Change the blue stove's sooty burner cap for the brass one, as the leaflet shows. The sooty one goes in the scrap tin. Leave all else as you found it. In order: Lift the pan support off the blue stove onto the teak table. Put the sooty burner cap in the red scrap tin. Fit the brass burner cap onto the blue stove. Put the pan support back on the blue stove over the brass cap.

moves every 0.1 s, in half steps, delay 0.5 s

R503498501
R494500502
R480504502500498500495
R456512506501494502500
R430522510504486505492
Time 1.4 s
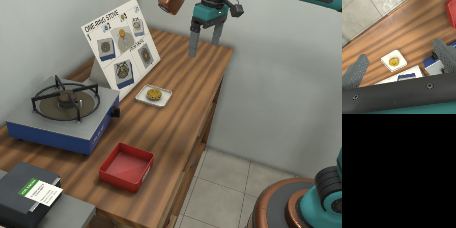C537 R537596464500600500438500421110

R414530513505476509500
R408532515508466512493
R410532514509460516500
R410532514507458517492
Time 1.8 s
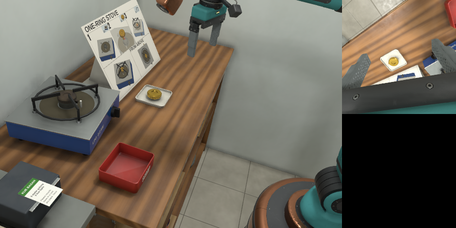C537 R535596464500600500439500421105

R409530512506456519500
R409530512505456517492
R411530512506456519500
R411530512504456520493
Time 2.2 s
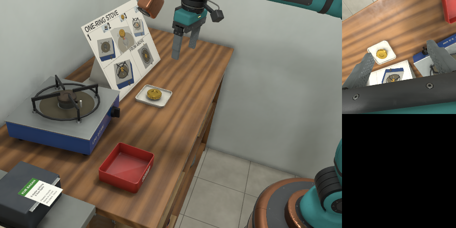C537 R521601466496600503450500413090

R411530512502456520500
R411530510502456518492
R411530510500456519500
R410530508500456519492
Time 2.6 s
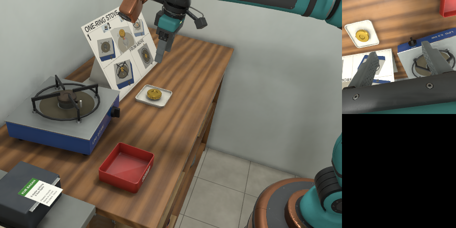C537 R506607468486599504473500404074

R410530508498456520500
R410528508498456520493
R412528507495456518500
R412530507493456519492
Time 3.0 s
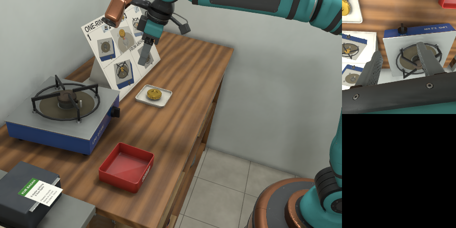C537 R491612470475597501497500400059

R412530507493456517500
R411532505493456517497
R411536505492462515500
R415544502494470513500
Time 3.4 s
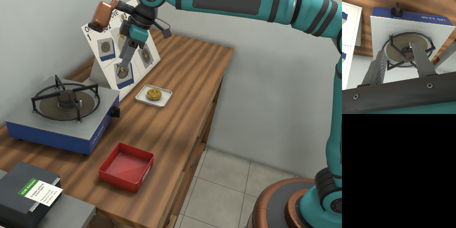C537 R476617471466594492522500403044

R428546498494480508500
R448542494497488505500
R470528493
R488514495
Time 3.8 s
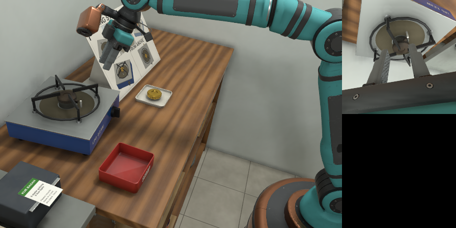C537 R461623472461590480546500411033

hold
hold
hold
hold
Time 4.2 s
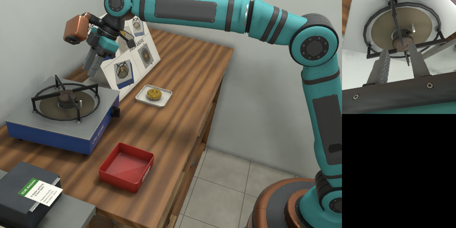C537 R450631471460588473556500417033

hold
R504494501
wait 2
R504494501
hold
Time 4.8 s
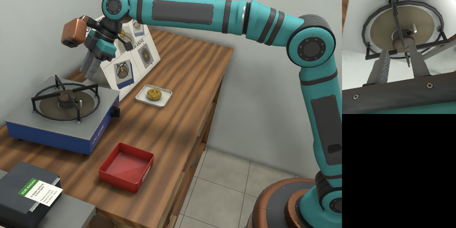C537 R449632471460587473556500417033

hold
R500510494
R496528487
R489548478
R483556478
R481552481
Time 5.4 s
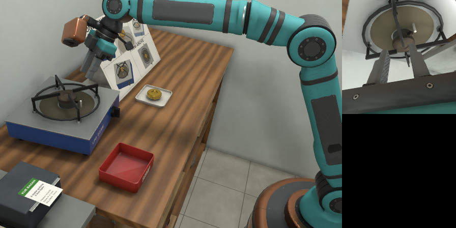C537 R449632471460587473556500417033

R483542487
R486530490
R491522492
hold
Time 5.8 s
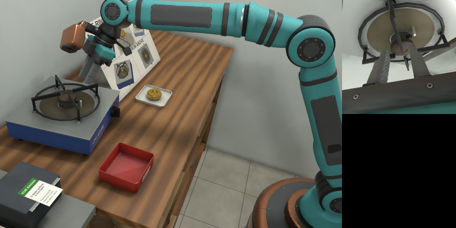C537 R448637469460587473556500417033

R499504496
hold
R502498499500500500467
hold
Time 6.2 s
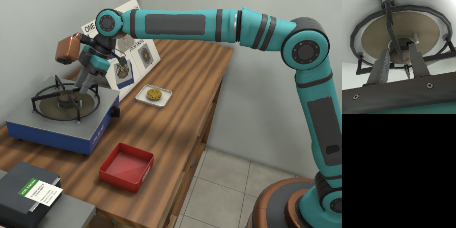C537 R445644467460588473556500417033

hold
hold
hold
hold
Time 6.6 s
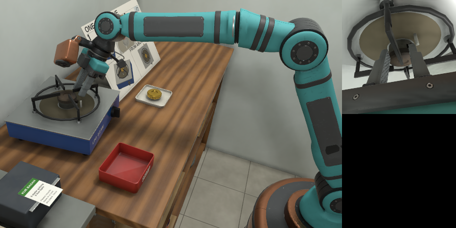C537 R444646466460588473556500417032

R503480501
R504464501
R516442499
R537428499499502503500
R571428498499504503500
R602440497499506503500
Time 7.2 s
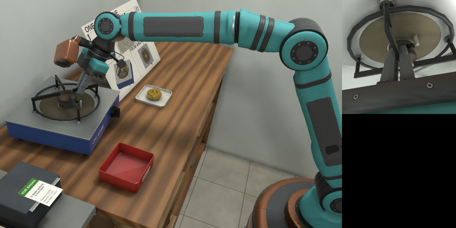C537 R444646466460588473556500417005

R627460495499508503500
R639478495499508503500
R646488495500510500500
R646494497500510500500
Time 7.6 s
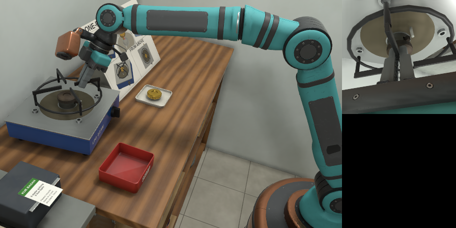C537 R447638466460588473556500417005

R647498495500510500500
R646502495500510500500
R646512495498510501500
R642524497498510501500
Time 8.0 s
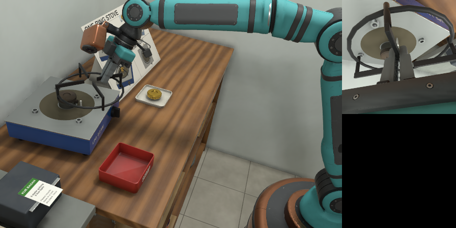C537 R466632465458587475552500415005

R635544496500508500500
R625564496500508500500
R606586496500508500500
R587602497500508500500
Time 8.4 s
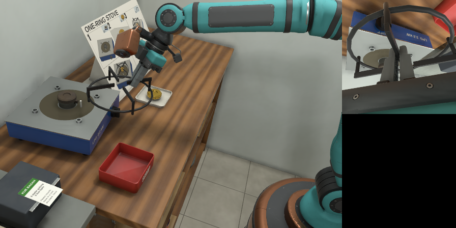C537 R489633464457587478547500412005

R563608499500508500500
R540602500
R523584499
R511562501
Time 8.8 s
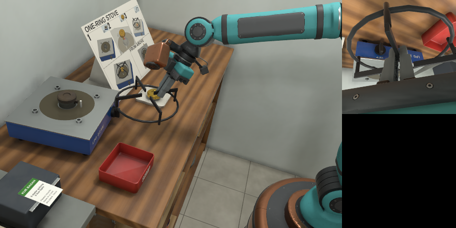C537 R510641464456587480543500409005

R506542500
R504528501
hold
hold
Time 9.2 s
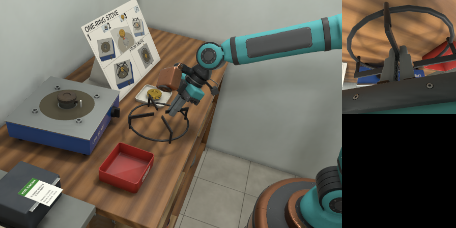C537 R520658463455587482539500408005

R502498499
hold
hold
hold
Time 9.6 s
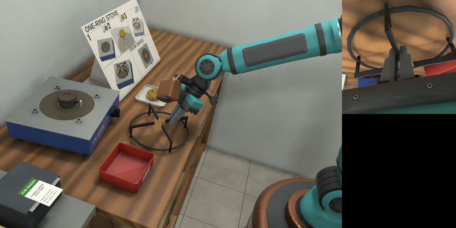C537 R521666463455588482539500408005

R502496499500500500528
hold
hold
hold
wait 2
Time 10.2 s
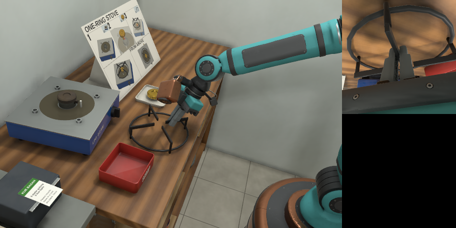C537 R521667463455588481539500408005

R505480503
R508462504
R504438505
R493428504500502500506
R456428501500506500500
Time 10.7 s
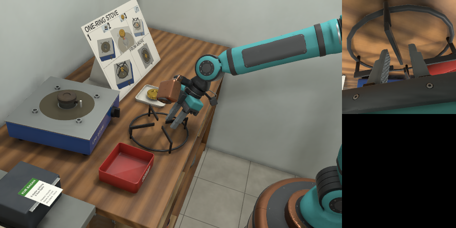C537 R521667463456588481539500408033

R420434498500512500507
R387444496500518500500
R372450495501524502508
R365454491501526502500
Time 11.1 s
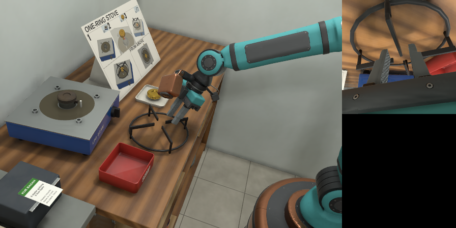C537 R521661464455588481539500408033

R361456492501526502508
R360456490499526503500
R361458492499526503507
R361456492499526503500
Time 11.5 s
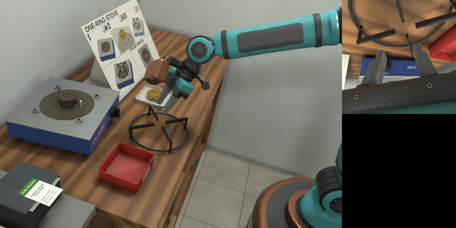C537 R508651464455588485532500405054

R361456492501526502508
R361456492501526502500
R363460491501526502500
R370470493501522502500
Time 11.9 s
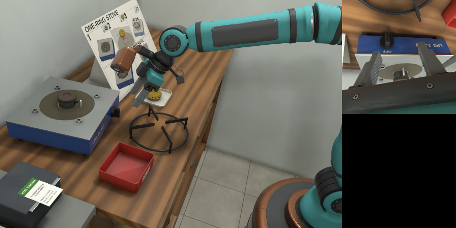C537 R486644463453588491518500402069

R383486495501516502500
R411502497
R439514499501504502503
R468512500
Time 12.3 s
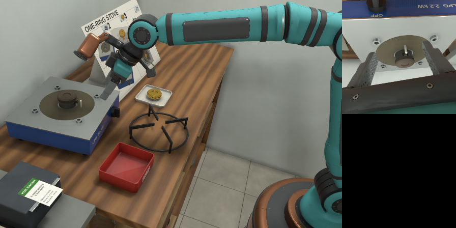C537 R463637461452588498503500400077

hold
hold
hold
hold
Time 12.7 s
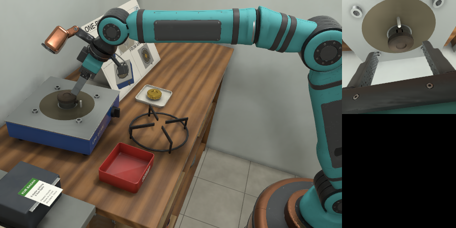C537 R444636460452588503495500400077

R503498501
hold
hold
R496508501
R488520502
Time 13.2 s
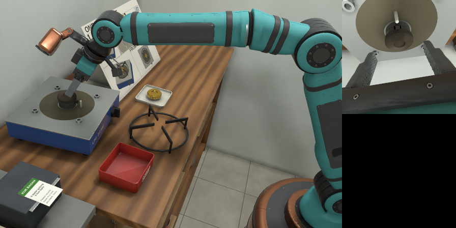C537 R441638460452587503494500400080

R480536502
R478542503
R480540502
R484532501
R487524500
R490518501
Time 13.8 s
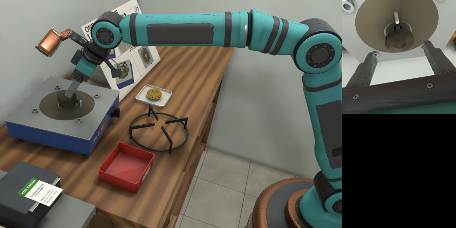C537 R441639460452587503494500400080

hold
hold
R500500500
R502498499500500500460
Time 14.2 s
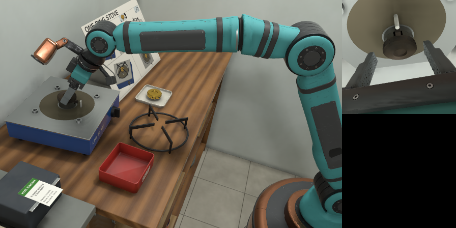C537 R437646461452588503494500400080

R502498499500500500460
R503496501500500500460
R503496501500500500460
R503496501500500500490
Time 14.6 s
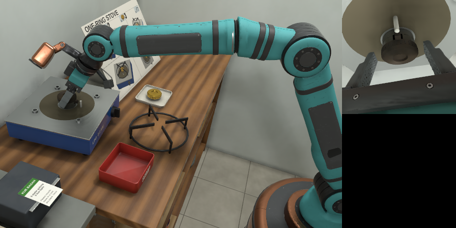C537 R435649461452587503494500400080

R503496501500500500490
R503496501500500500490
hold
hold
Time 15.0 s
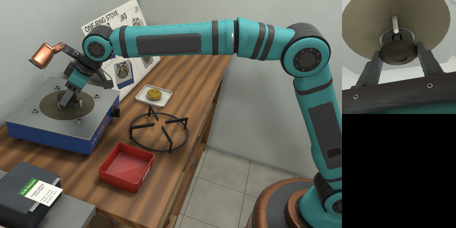C537 R435649461452588503494500400057

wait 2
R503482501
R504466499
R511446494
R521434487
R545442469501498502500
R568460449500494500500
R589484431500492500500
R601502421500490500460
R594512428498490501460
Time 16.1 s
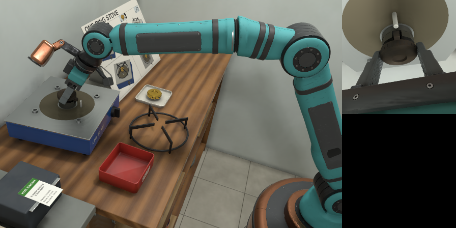C537 R435646461452588503494500400058

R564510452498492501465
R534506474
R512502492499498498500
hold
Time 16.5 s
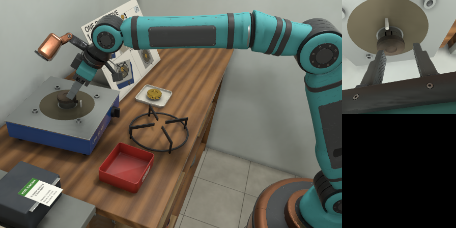C537 R444639454452587502497500400047

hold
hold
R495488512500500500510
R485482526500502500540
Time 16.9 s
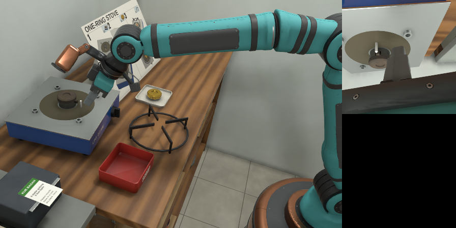C537 R456641445451587499501500400000

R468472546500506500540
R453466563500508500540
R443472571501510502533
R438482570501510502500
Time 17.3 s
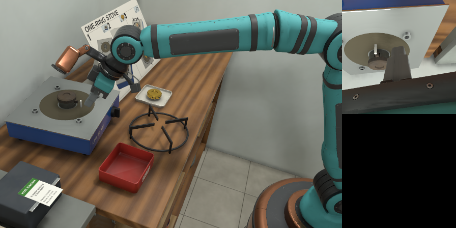C537 R456641444452588499501500400000

R448500553
R462512533
R480512515
hold
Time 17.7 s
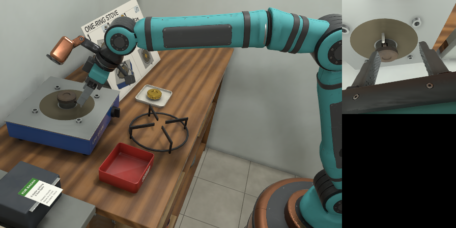C537 R450637452452588501498500400077

R499500503
hold
hold
R496508501
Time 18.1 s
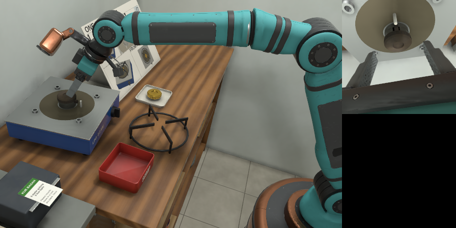C537 R442638460452588502495500400079

R488520502
R480536502
R478542503
R480538502
R484532501
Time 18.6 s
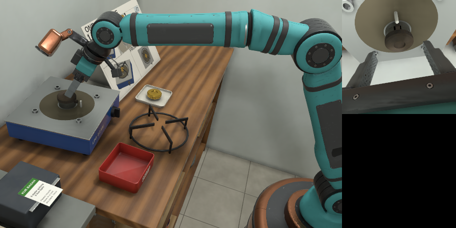C537 R441638460451587503495500400079

R488524502
R490518501
hold
R498504501
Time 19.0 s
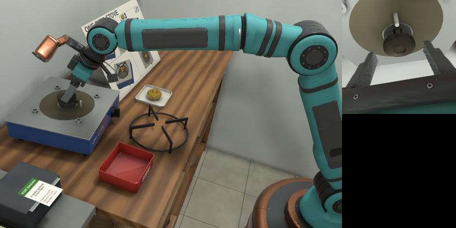C537 R438644461451587503495500400079

hold
R502498499500502500460
R502498499500502500460
R502498499500500500460
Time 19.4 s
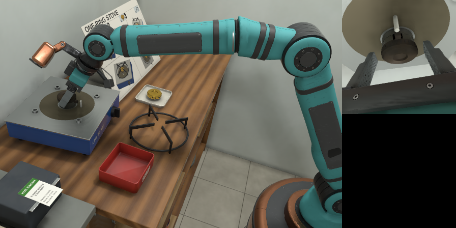C537 R435649461451587503495500400079

R503496501500500500460
R503496501500500500490
R503496501500500500490
R503496501500500500490
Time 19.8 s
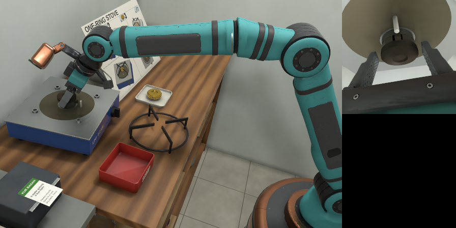C537 R435649461451587503494500400063

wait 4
R503494501
R503490501
R503484501
R503480501
R503476501
R503476501
R503476501
R502478499
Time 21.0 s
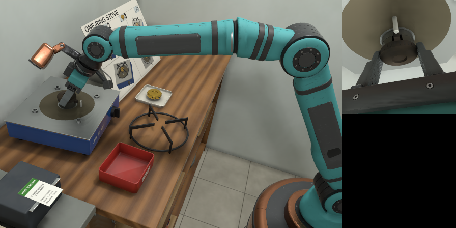C537 R435649461452588503494500400057

R504480499
R504484499
hold
hold
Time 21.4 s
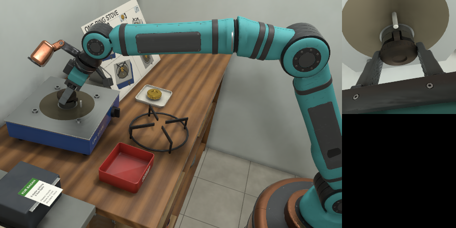C537 R435647461452588503494500400057

hold
R508476498
R514462491
R534452476500498500500
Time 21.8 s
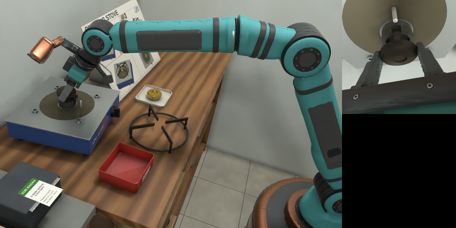C537 R435645461452588503494500400057

R557456456500496500500
R583474438501492502500
R601494423501490502500
R612512416500488500500
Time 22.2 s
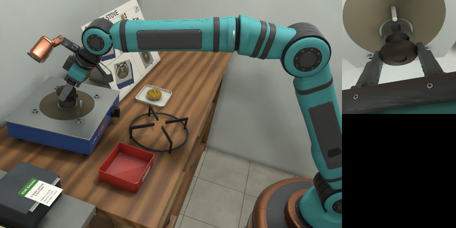C537 R435643461452588503494500400057

R613522413500488500500
R613526413499488498500
R615528413500488500500
R615528413497488499500
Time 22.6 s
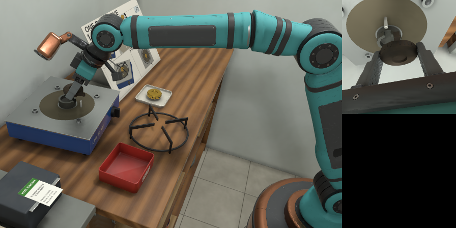C537 R444638454451587502497500400057

R615528413498488501500
R615528413498488501500
R612530416500488500500
R598534420500490500500
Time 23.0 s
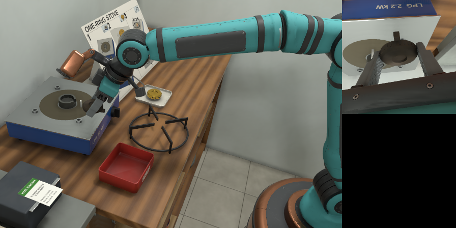C537 R462642440451587499503501400057

R579538431
R546538447499496498500
R521536466
R505524484
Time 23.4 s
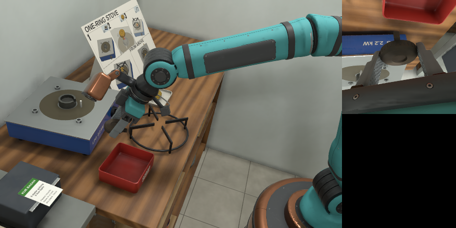C537 R480648425451587495510500401057

hold
hold
hold
R491504497
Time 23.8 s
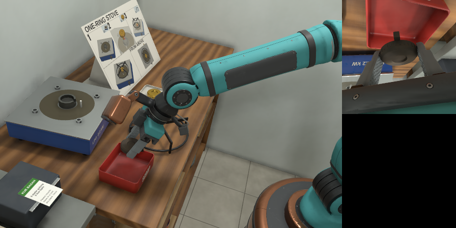C537 R491655415452587494514500401057

R481518493
R477540493
R481558493
R492560496499500503500
R499556498
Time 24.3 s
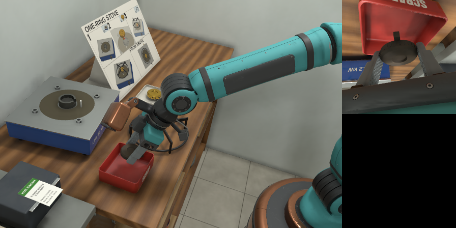C537 R491657413452588493514500401057

R502542499
R503528501
R503514501
hold
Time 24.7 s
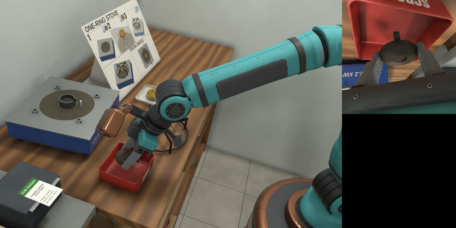C537 R487663412452588493514500401057

hold
hold
R502498499500500500511
hold
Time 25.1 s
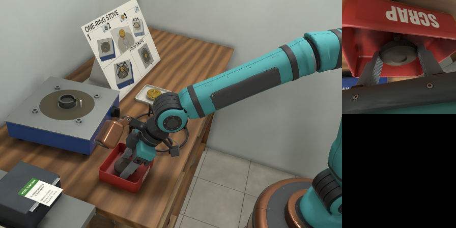C537 R487672412451587493514500401057

hold
hold
hold
hold
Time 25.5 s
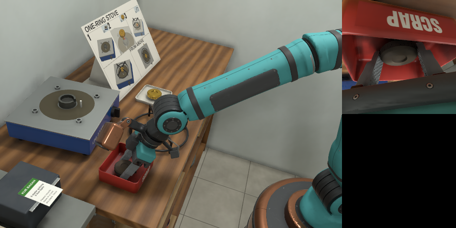C537 R487673412451587493514500401057

R507480502
R513458502
R520432504
R526414509
R528410529500498500500
R530416553500496500500
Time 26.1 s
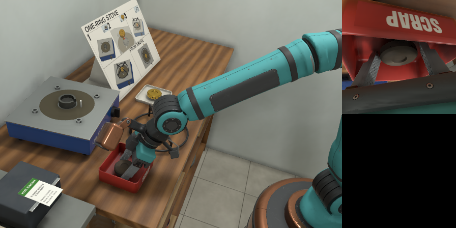C537 R487673412452587493514500401068

R532436586500490500500
R532458614500484500503
R531478631500480500500
R530492639500478500500
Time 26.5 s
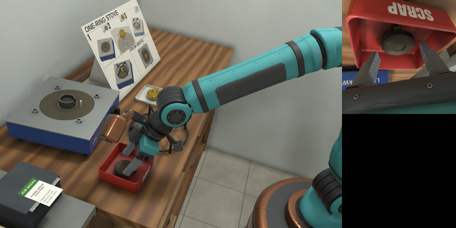C537 R489665413452587493514500401068

R529498642500476500500
R529502642502476499503
R527502643502476499500
R527502643502476499500
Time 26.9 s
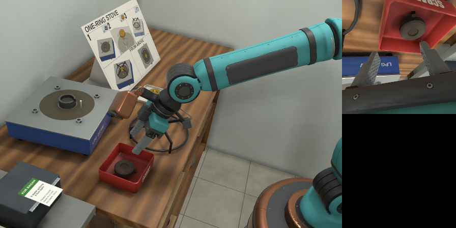C537 R494654424452587491519500402071

R527502643500476500500
R529502642500476500500
R529502642500476500500
R529502642502476499504
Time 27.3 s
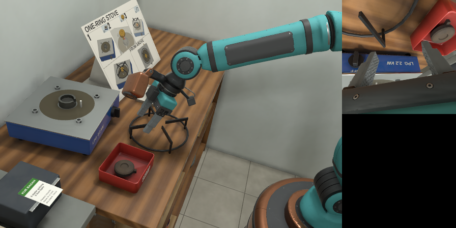C537 R498653447454587484531499405074

R529502642502476499500
R529504642502476499500
R529502642503476501500
R526506639500478500500
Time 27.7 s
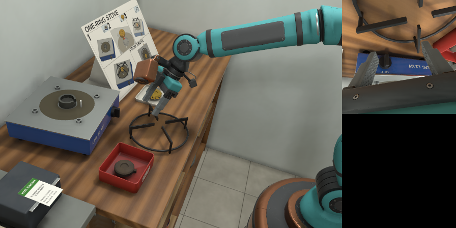C537 R502654469456587478544499410074

R521510625500484500500
R513520607500490500500
R504528572
R498532540502498499500
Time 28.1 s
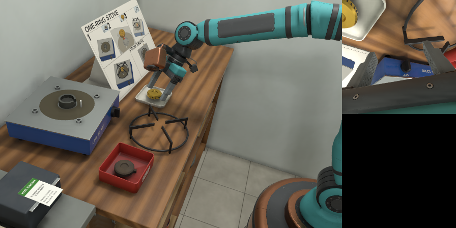C537 R507655492460587473556500417078

R497522516
hold
hold
hold
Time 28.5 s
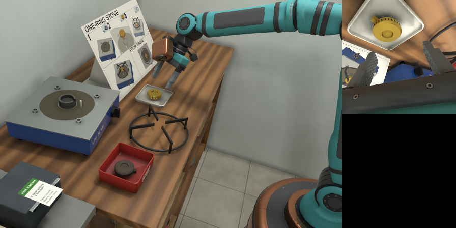C537 R510657513463587468564500423078

hold
hold
R499498498
hold
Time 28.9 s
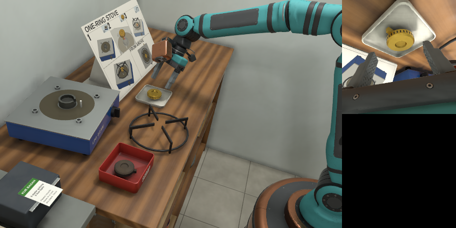C537 R509661518463587468565500424078

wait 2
R496510493
R491522486
R486536481
R483542478
R484540482
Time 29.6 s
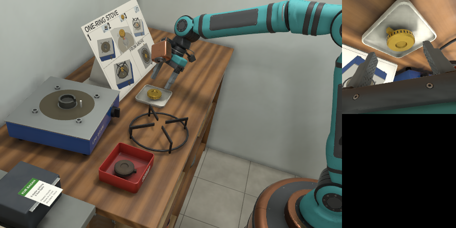C537 R509661518463588469565500424078

R487534485
R490526489
R493520490
R496512493
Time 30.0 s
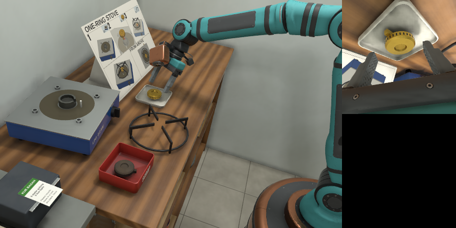C537 R507665516463588469565500424078

hold
hold
R502498499500500500460
R502498499500500500460
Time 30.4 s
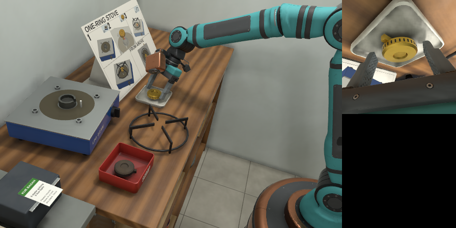C537 R505671514463588469565500424078

R502498499500500500460
R502498499500500500490
R502498499500500500490
R502498499500500500490
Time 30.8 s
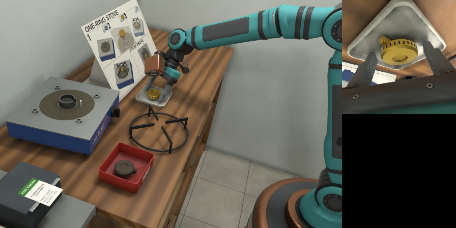C537 R504673513463588469565500424078

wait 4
R502478499
R499456498
R489422491501508502500
R477400480501516502500
R461398469501530502500
R445406461500540500500
R437424453498546501500
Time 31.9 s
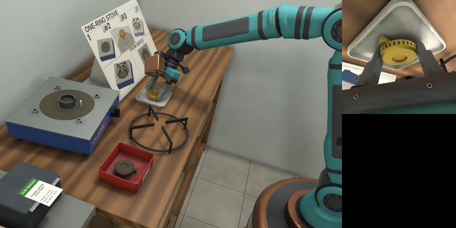C537 R504672513464588468565500424057

R429438447499550503500
R425450444499550503500
R422456441501552502500
R422464439501552502500
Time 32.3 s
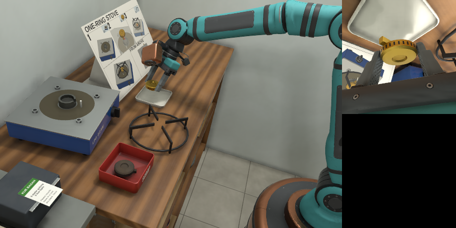C537 R501660511461588472559500419057

R420470440501552502500
R420474440501550502500
R420478440501550502500
R421480437499552503500
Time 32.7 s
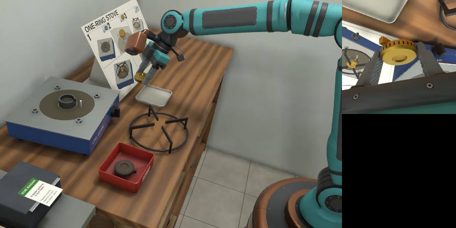C537 R490649503455588483535500406057

R421480437499552503500
R423482436499552503500
R423482436501552502500
R423482436501552502500
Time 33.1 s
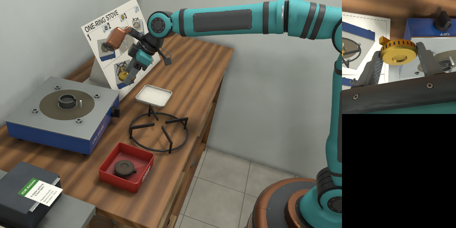C537 R477645494453588497507500400057

R421482437501552502500
R421482437501552502500
R420484435501550502500
R420494433501542502500
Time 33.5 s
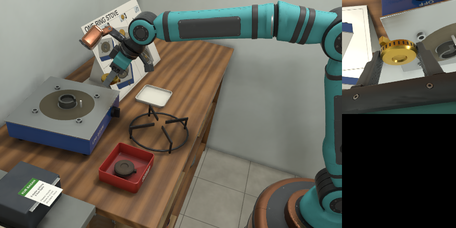C537 R463643484453588510478500402057

R422506435501532502500
R442520449
R464528467
R485520486
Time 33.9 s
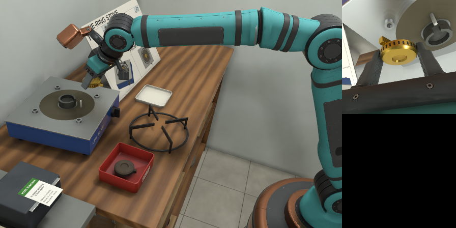C537 R450641473458588523451500413057

hold
hold
hold
hold
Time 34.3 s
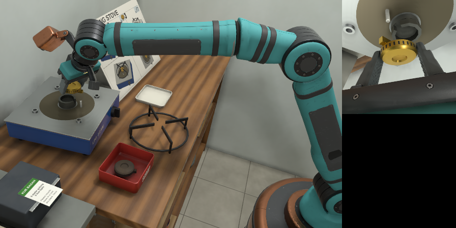C537 R438642463463588531435500424057

hold
hold
R504494501
hold
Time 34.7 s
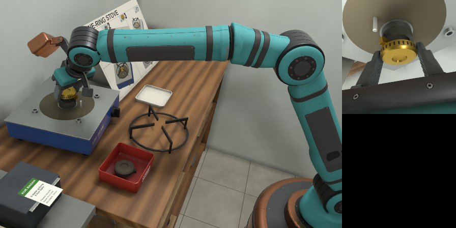C537 R435645461463587532434500425057

hold
R503496501500502500500
R503500501
R503504501
R504506501
R504506499
R504506499
R504506499
R503508501
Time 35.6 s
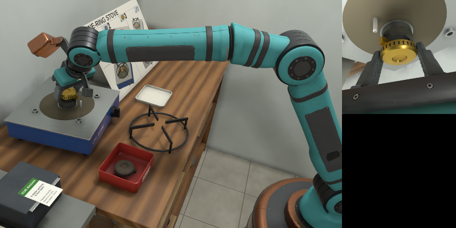C537 R435645462464588532433500425057

R503492501
hold
hold
hold
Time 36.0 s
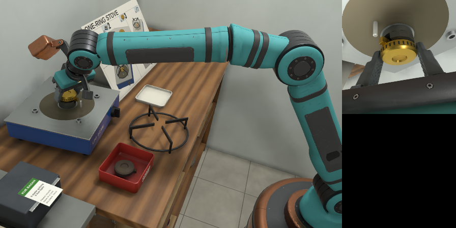C537 R435647461464587532433500426057

hold
hold
hold
R504498499
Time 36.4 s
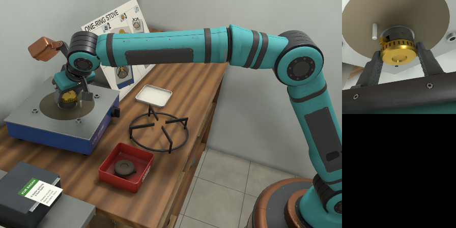C537 R435648461464588532433500426057

R504502499502500499500
R504506499
R504506499
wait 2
R503498501500500500518
hold
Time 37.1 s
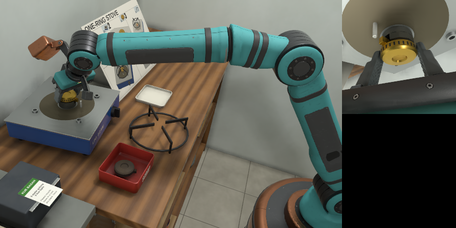C537 R435648461464587532433500426057

hold
hold
hold
hold
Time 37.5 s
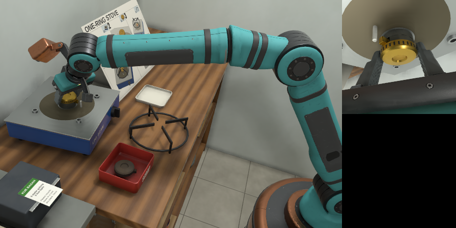C537 R435649461464587533433500425057

R505480496
R511460494
R522432491500498500500
R537416492500494500495
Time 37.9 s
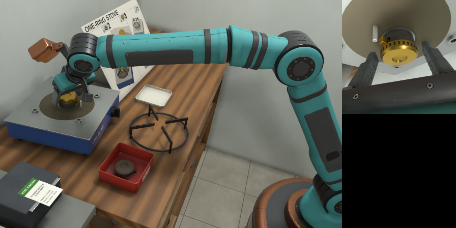C537 R435649461464587533433500425075

R565418494500484500500
R590434499500472500494
R612456502498462501500
R621478505498456501495
R625500508500454500500
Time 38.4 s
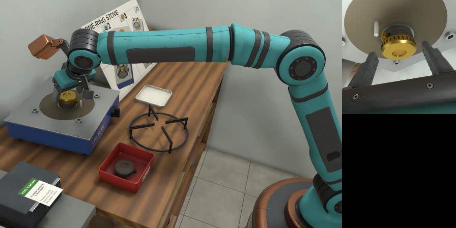C537 R437645461464587533433500425075

R625512510500452500495
R625520510500452500500
R628524512498452501495
R628528512498452501500
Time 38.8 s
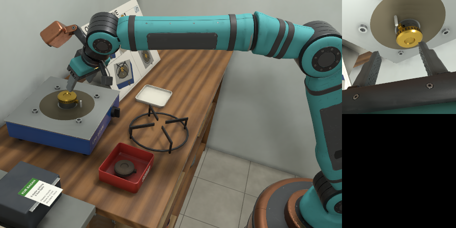C537 R449634460460587528444501417065

R628530512500452500495
R626530512500452500500
R625528510500450500495
R626528512499450498500
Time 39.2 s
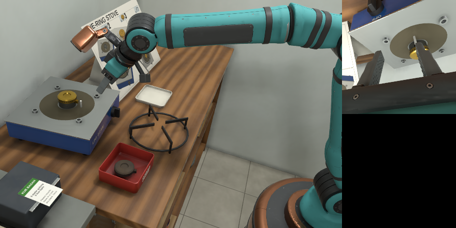C537 R468635461454587516467501405055

R628528512499452498495
R630530511499452498500
R630532511500454500500
R618538508500464500500
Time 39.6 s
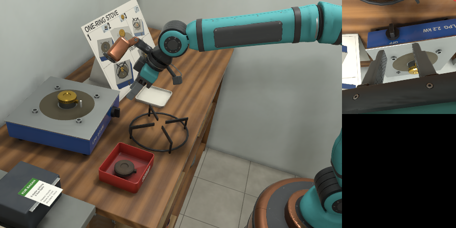C537 R488640463451587503494500400045

R599544506500474500500
R564546503
R534542500
R512528498499498498500
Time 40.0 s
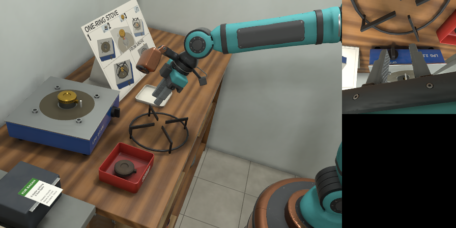C537 R509645465452587490521500402035

R506514498
hold
hold
hold
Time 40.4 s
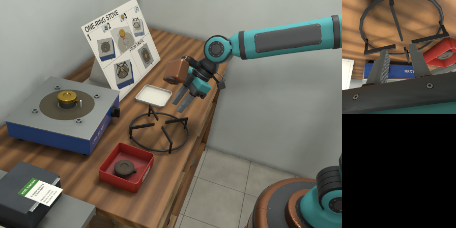C537 R525652466454587482538500407035

R495508497
R487522494
R480536490
R477542488
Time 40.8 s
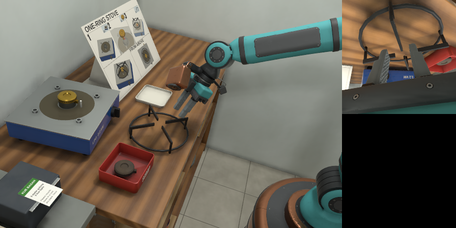C537 R526656466455587481538500408035

R480540490
R485532492
R487526494
R490520495
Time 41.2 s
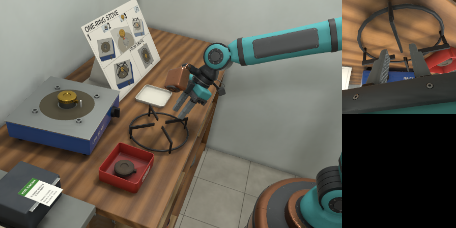C537 R525658465455587481538500408035

hold
hold
hold
R502498499500500500465
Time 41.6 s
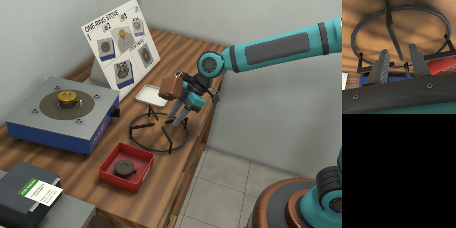C537 R522665464455588481538500408035

hold
hold
hold
hold
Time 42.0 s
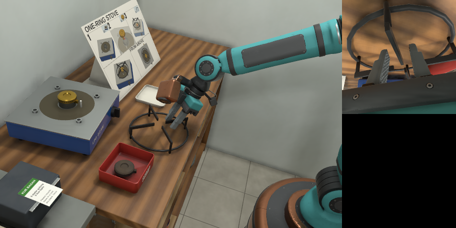C537 R521667463455587481538500408035

hold
R503480501
R503460501
R498428501
R492402501501498502500
R475380502499496503500
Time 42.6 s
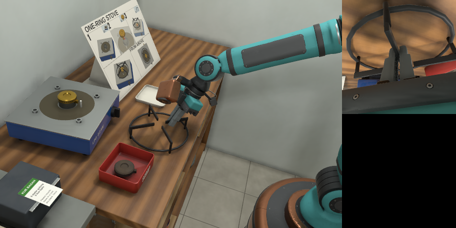C537 R521667463456588481539500408005

R458374501499494503500
R435380502499492503500
R415394502499490503500
R394414504501490502500
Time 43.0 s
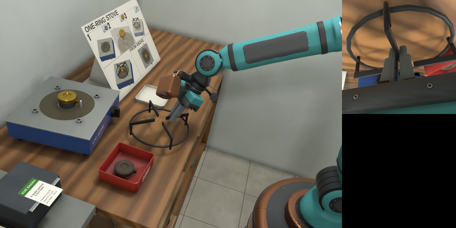C537 R520661463456588481538500408005

R382434504501490502500
R371454504501492502500
R367468503499492503500
R365480504499490503500
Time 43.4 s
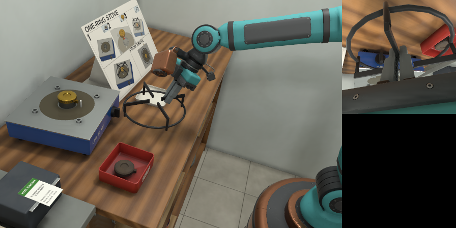C537 R513642464456588480542500409005

R363488504499490503500
R363494506499490503500
R363496506499492503500
R363502506499492503500
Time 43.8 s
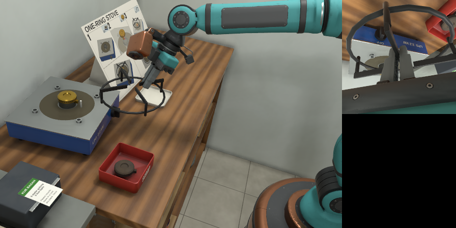C537 R493632464458588478547500412005

R367512505499492504500
R385530503
R408546502501496502500
R444548501
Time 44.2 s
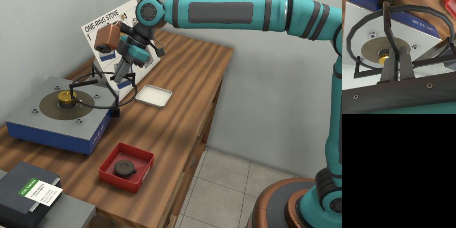C537 R471631465459588475552500414005

R471542501
R490526501
hold
R503500501499500503500
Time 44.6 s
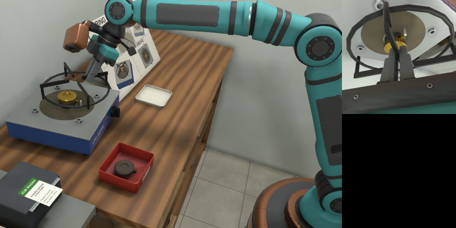C537 R450634466460588474555500416005

hold
hold
hold
R502496499
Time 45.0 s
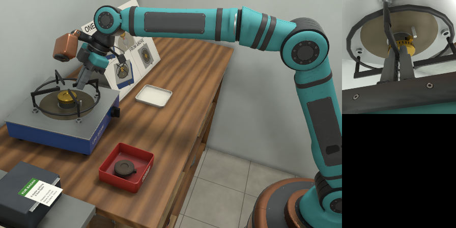C537 R444641466460588474555500417005

R501500497498498501500
R501504497
R502508499
R502508499
R503508501
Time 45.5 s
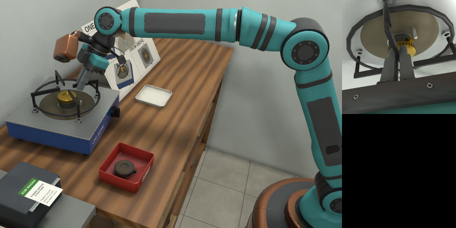C537 R444642466460588473555500417005

R502508499
R503506501
R503504501
hold
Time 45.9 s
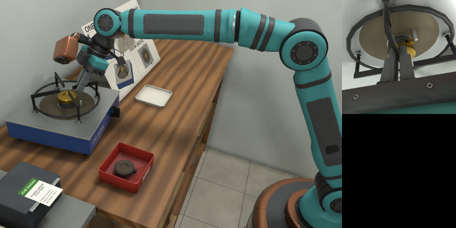C537 R444643466460588473556500417005

hold
hold
R502498499500500500528
hold
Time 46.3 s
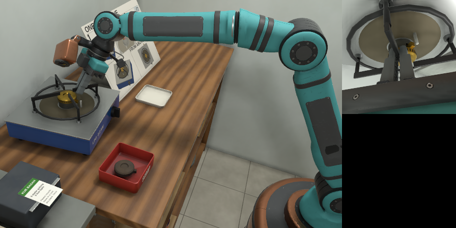C537 R444645466460588473556500417005

hold
hold
R504496501
R507484502
R510468505501500502508
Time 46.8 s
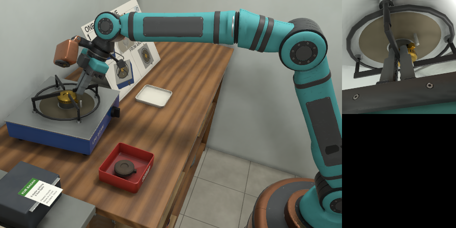C537 R444646466460587472556500417017

R516444510
R521426512500500500538
R529410518
R532404521500500500540
R535408523500500500527
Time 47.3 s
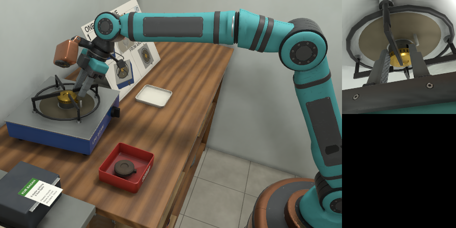C537 R444646466460588473556499417033

R534416521500500500511
R529432518
R521450514
R513470508
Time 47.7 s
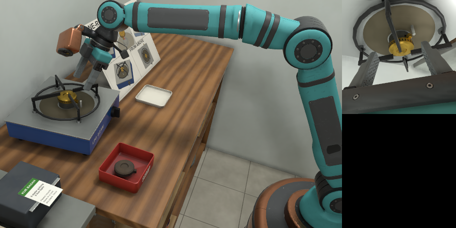C537 R446636468460587473556500417078

hold
hold
hold
hold
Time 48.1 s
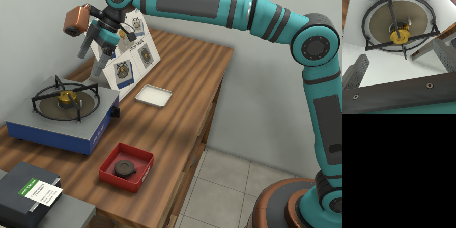C537 R451622471460587473556500417110

hold
hold
hold
hold
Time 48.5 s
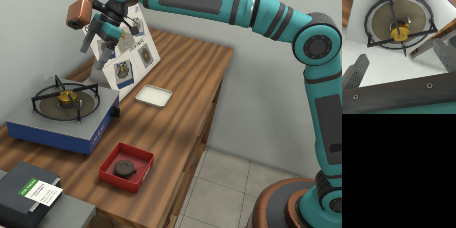C537 R453619472460588473556500417110

hold
hold
hold
hold
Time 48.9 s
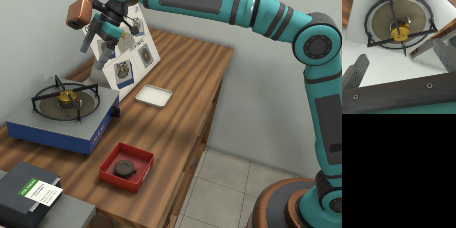C537 R453619472460588473556500417110

hold
hold
hold
hold
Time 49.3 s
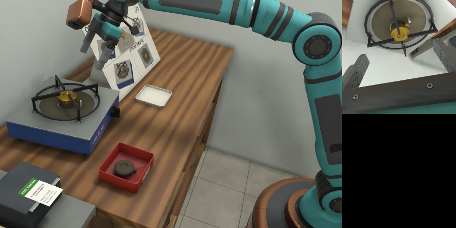C537 R453619472460588473556500417110

done
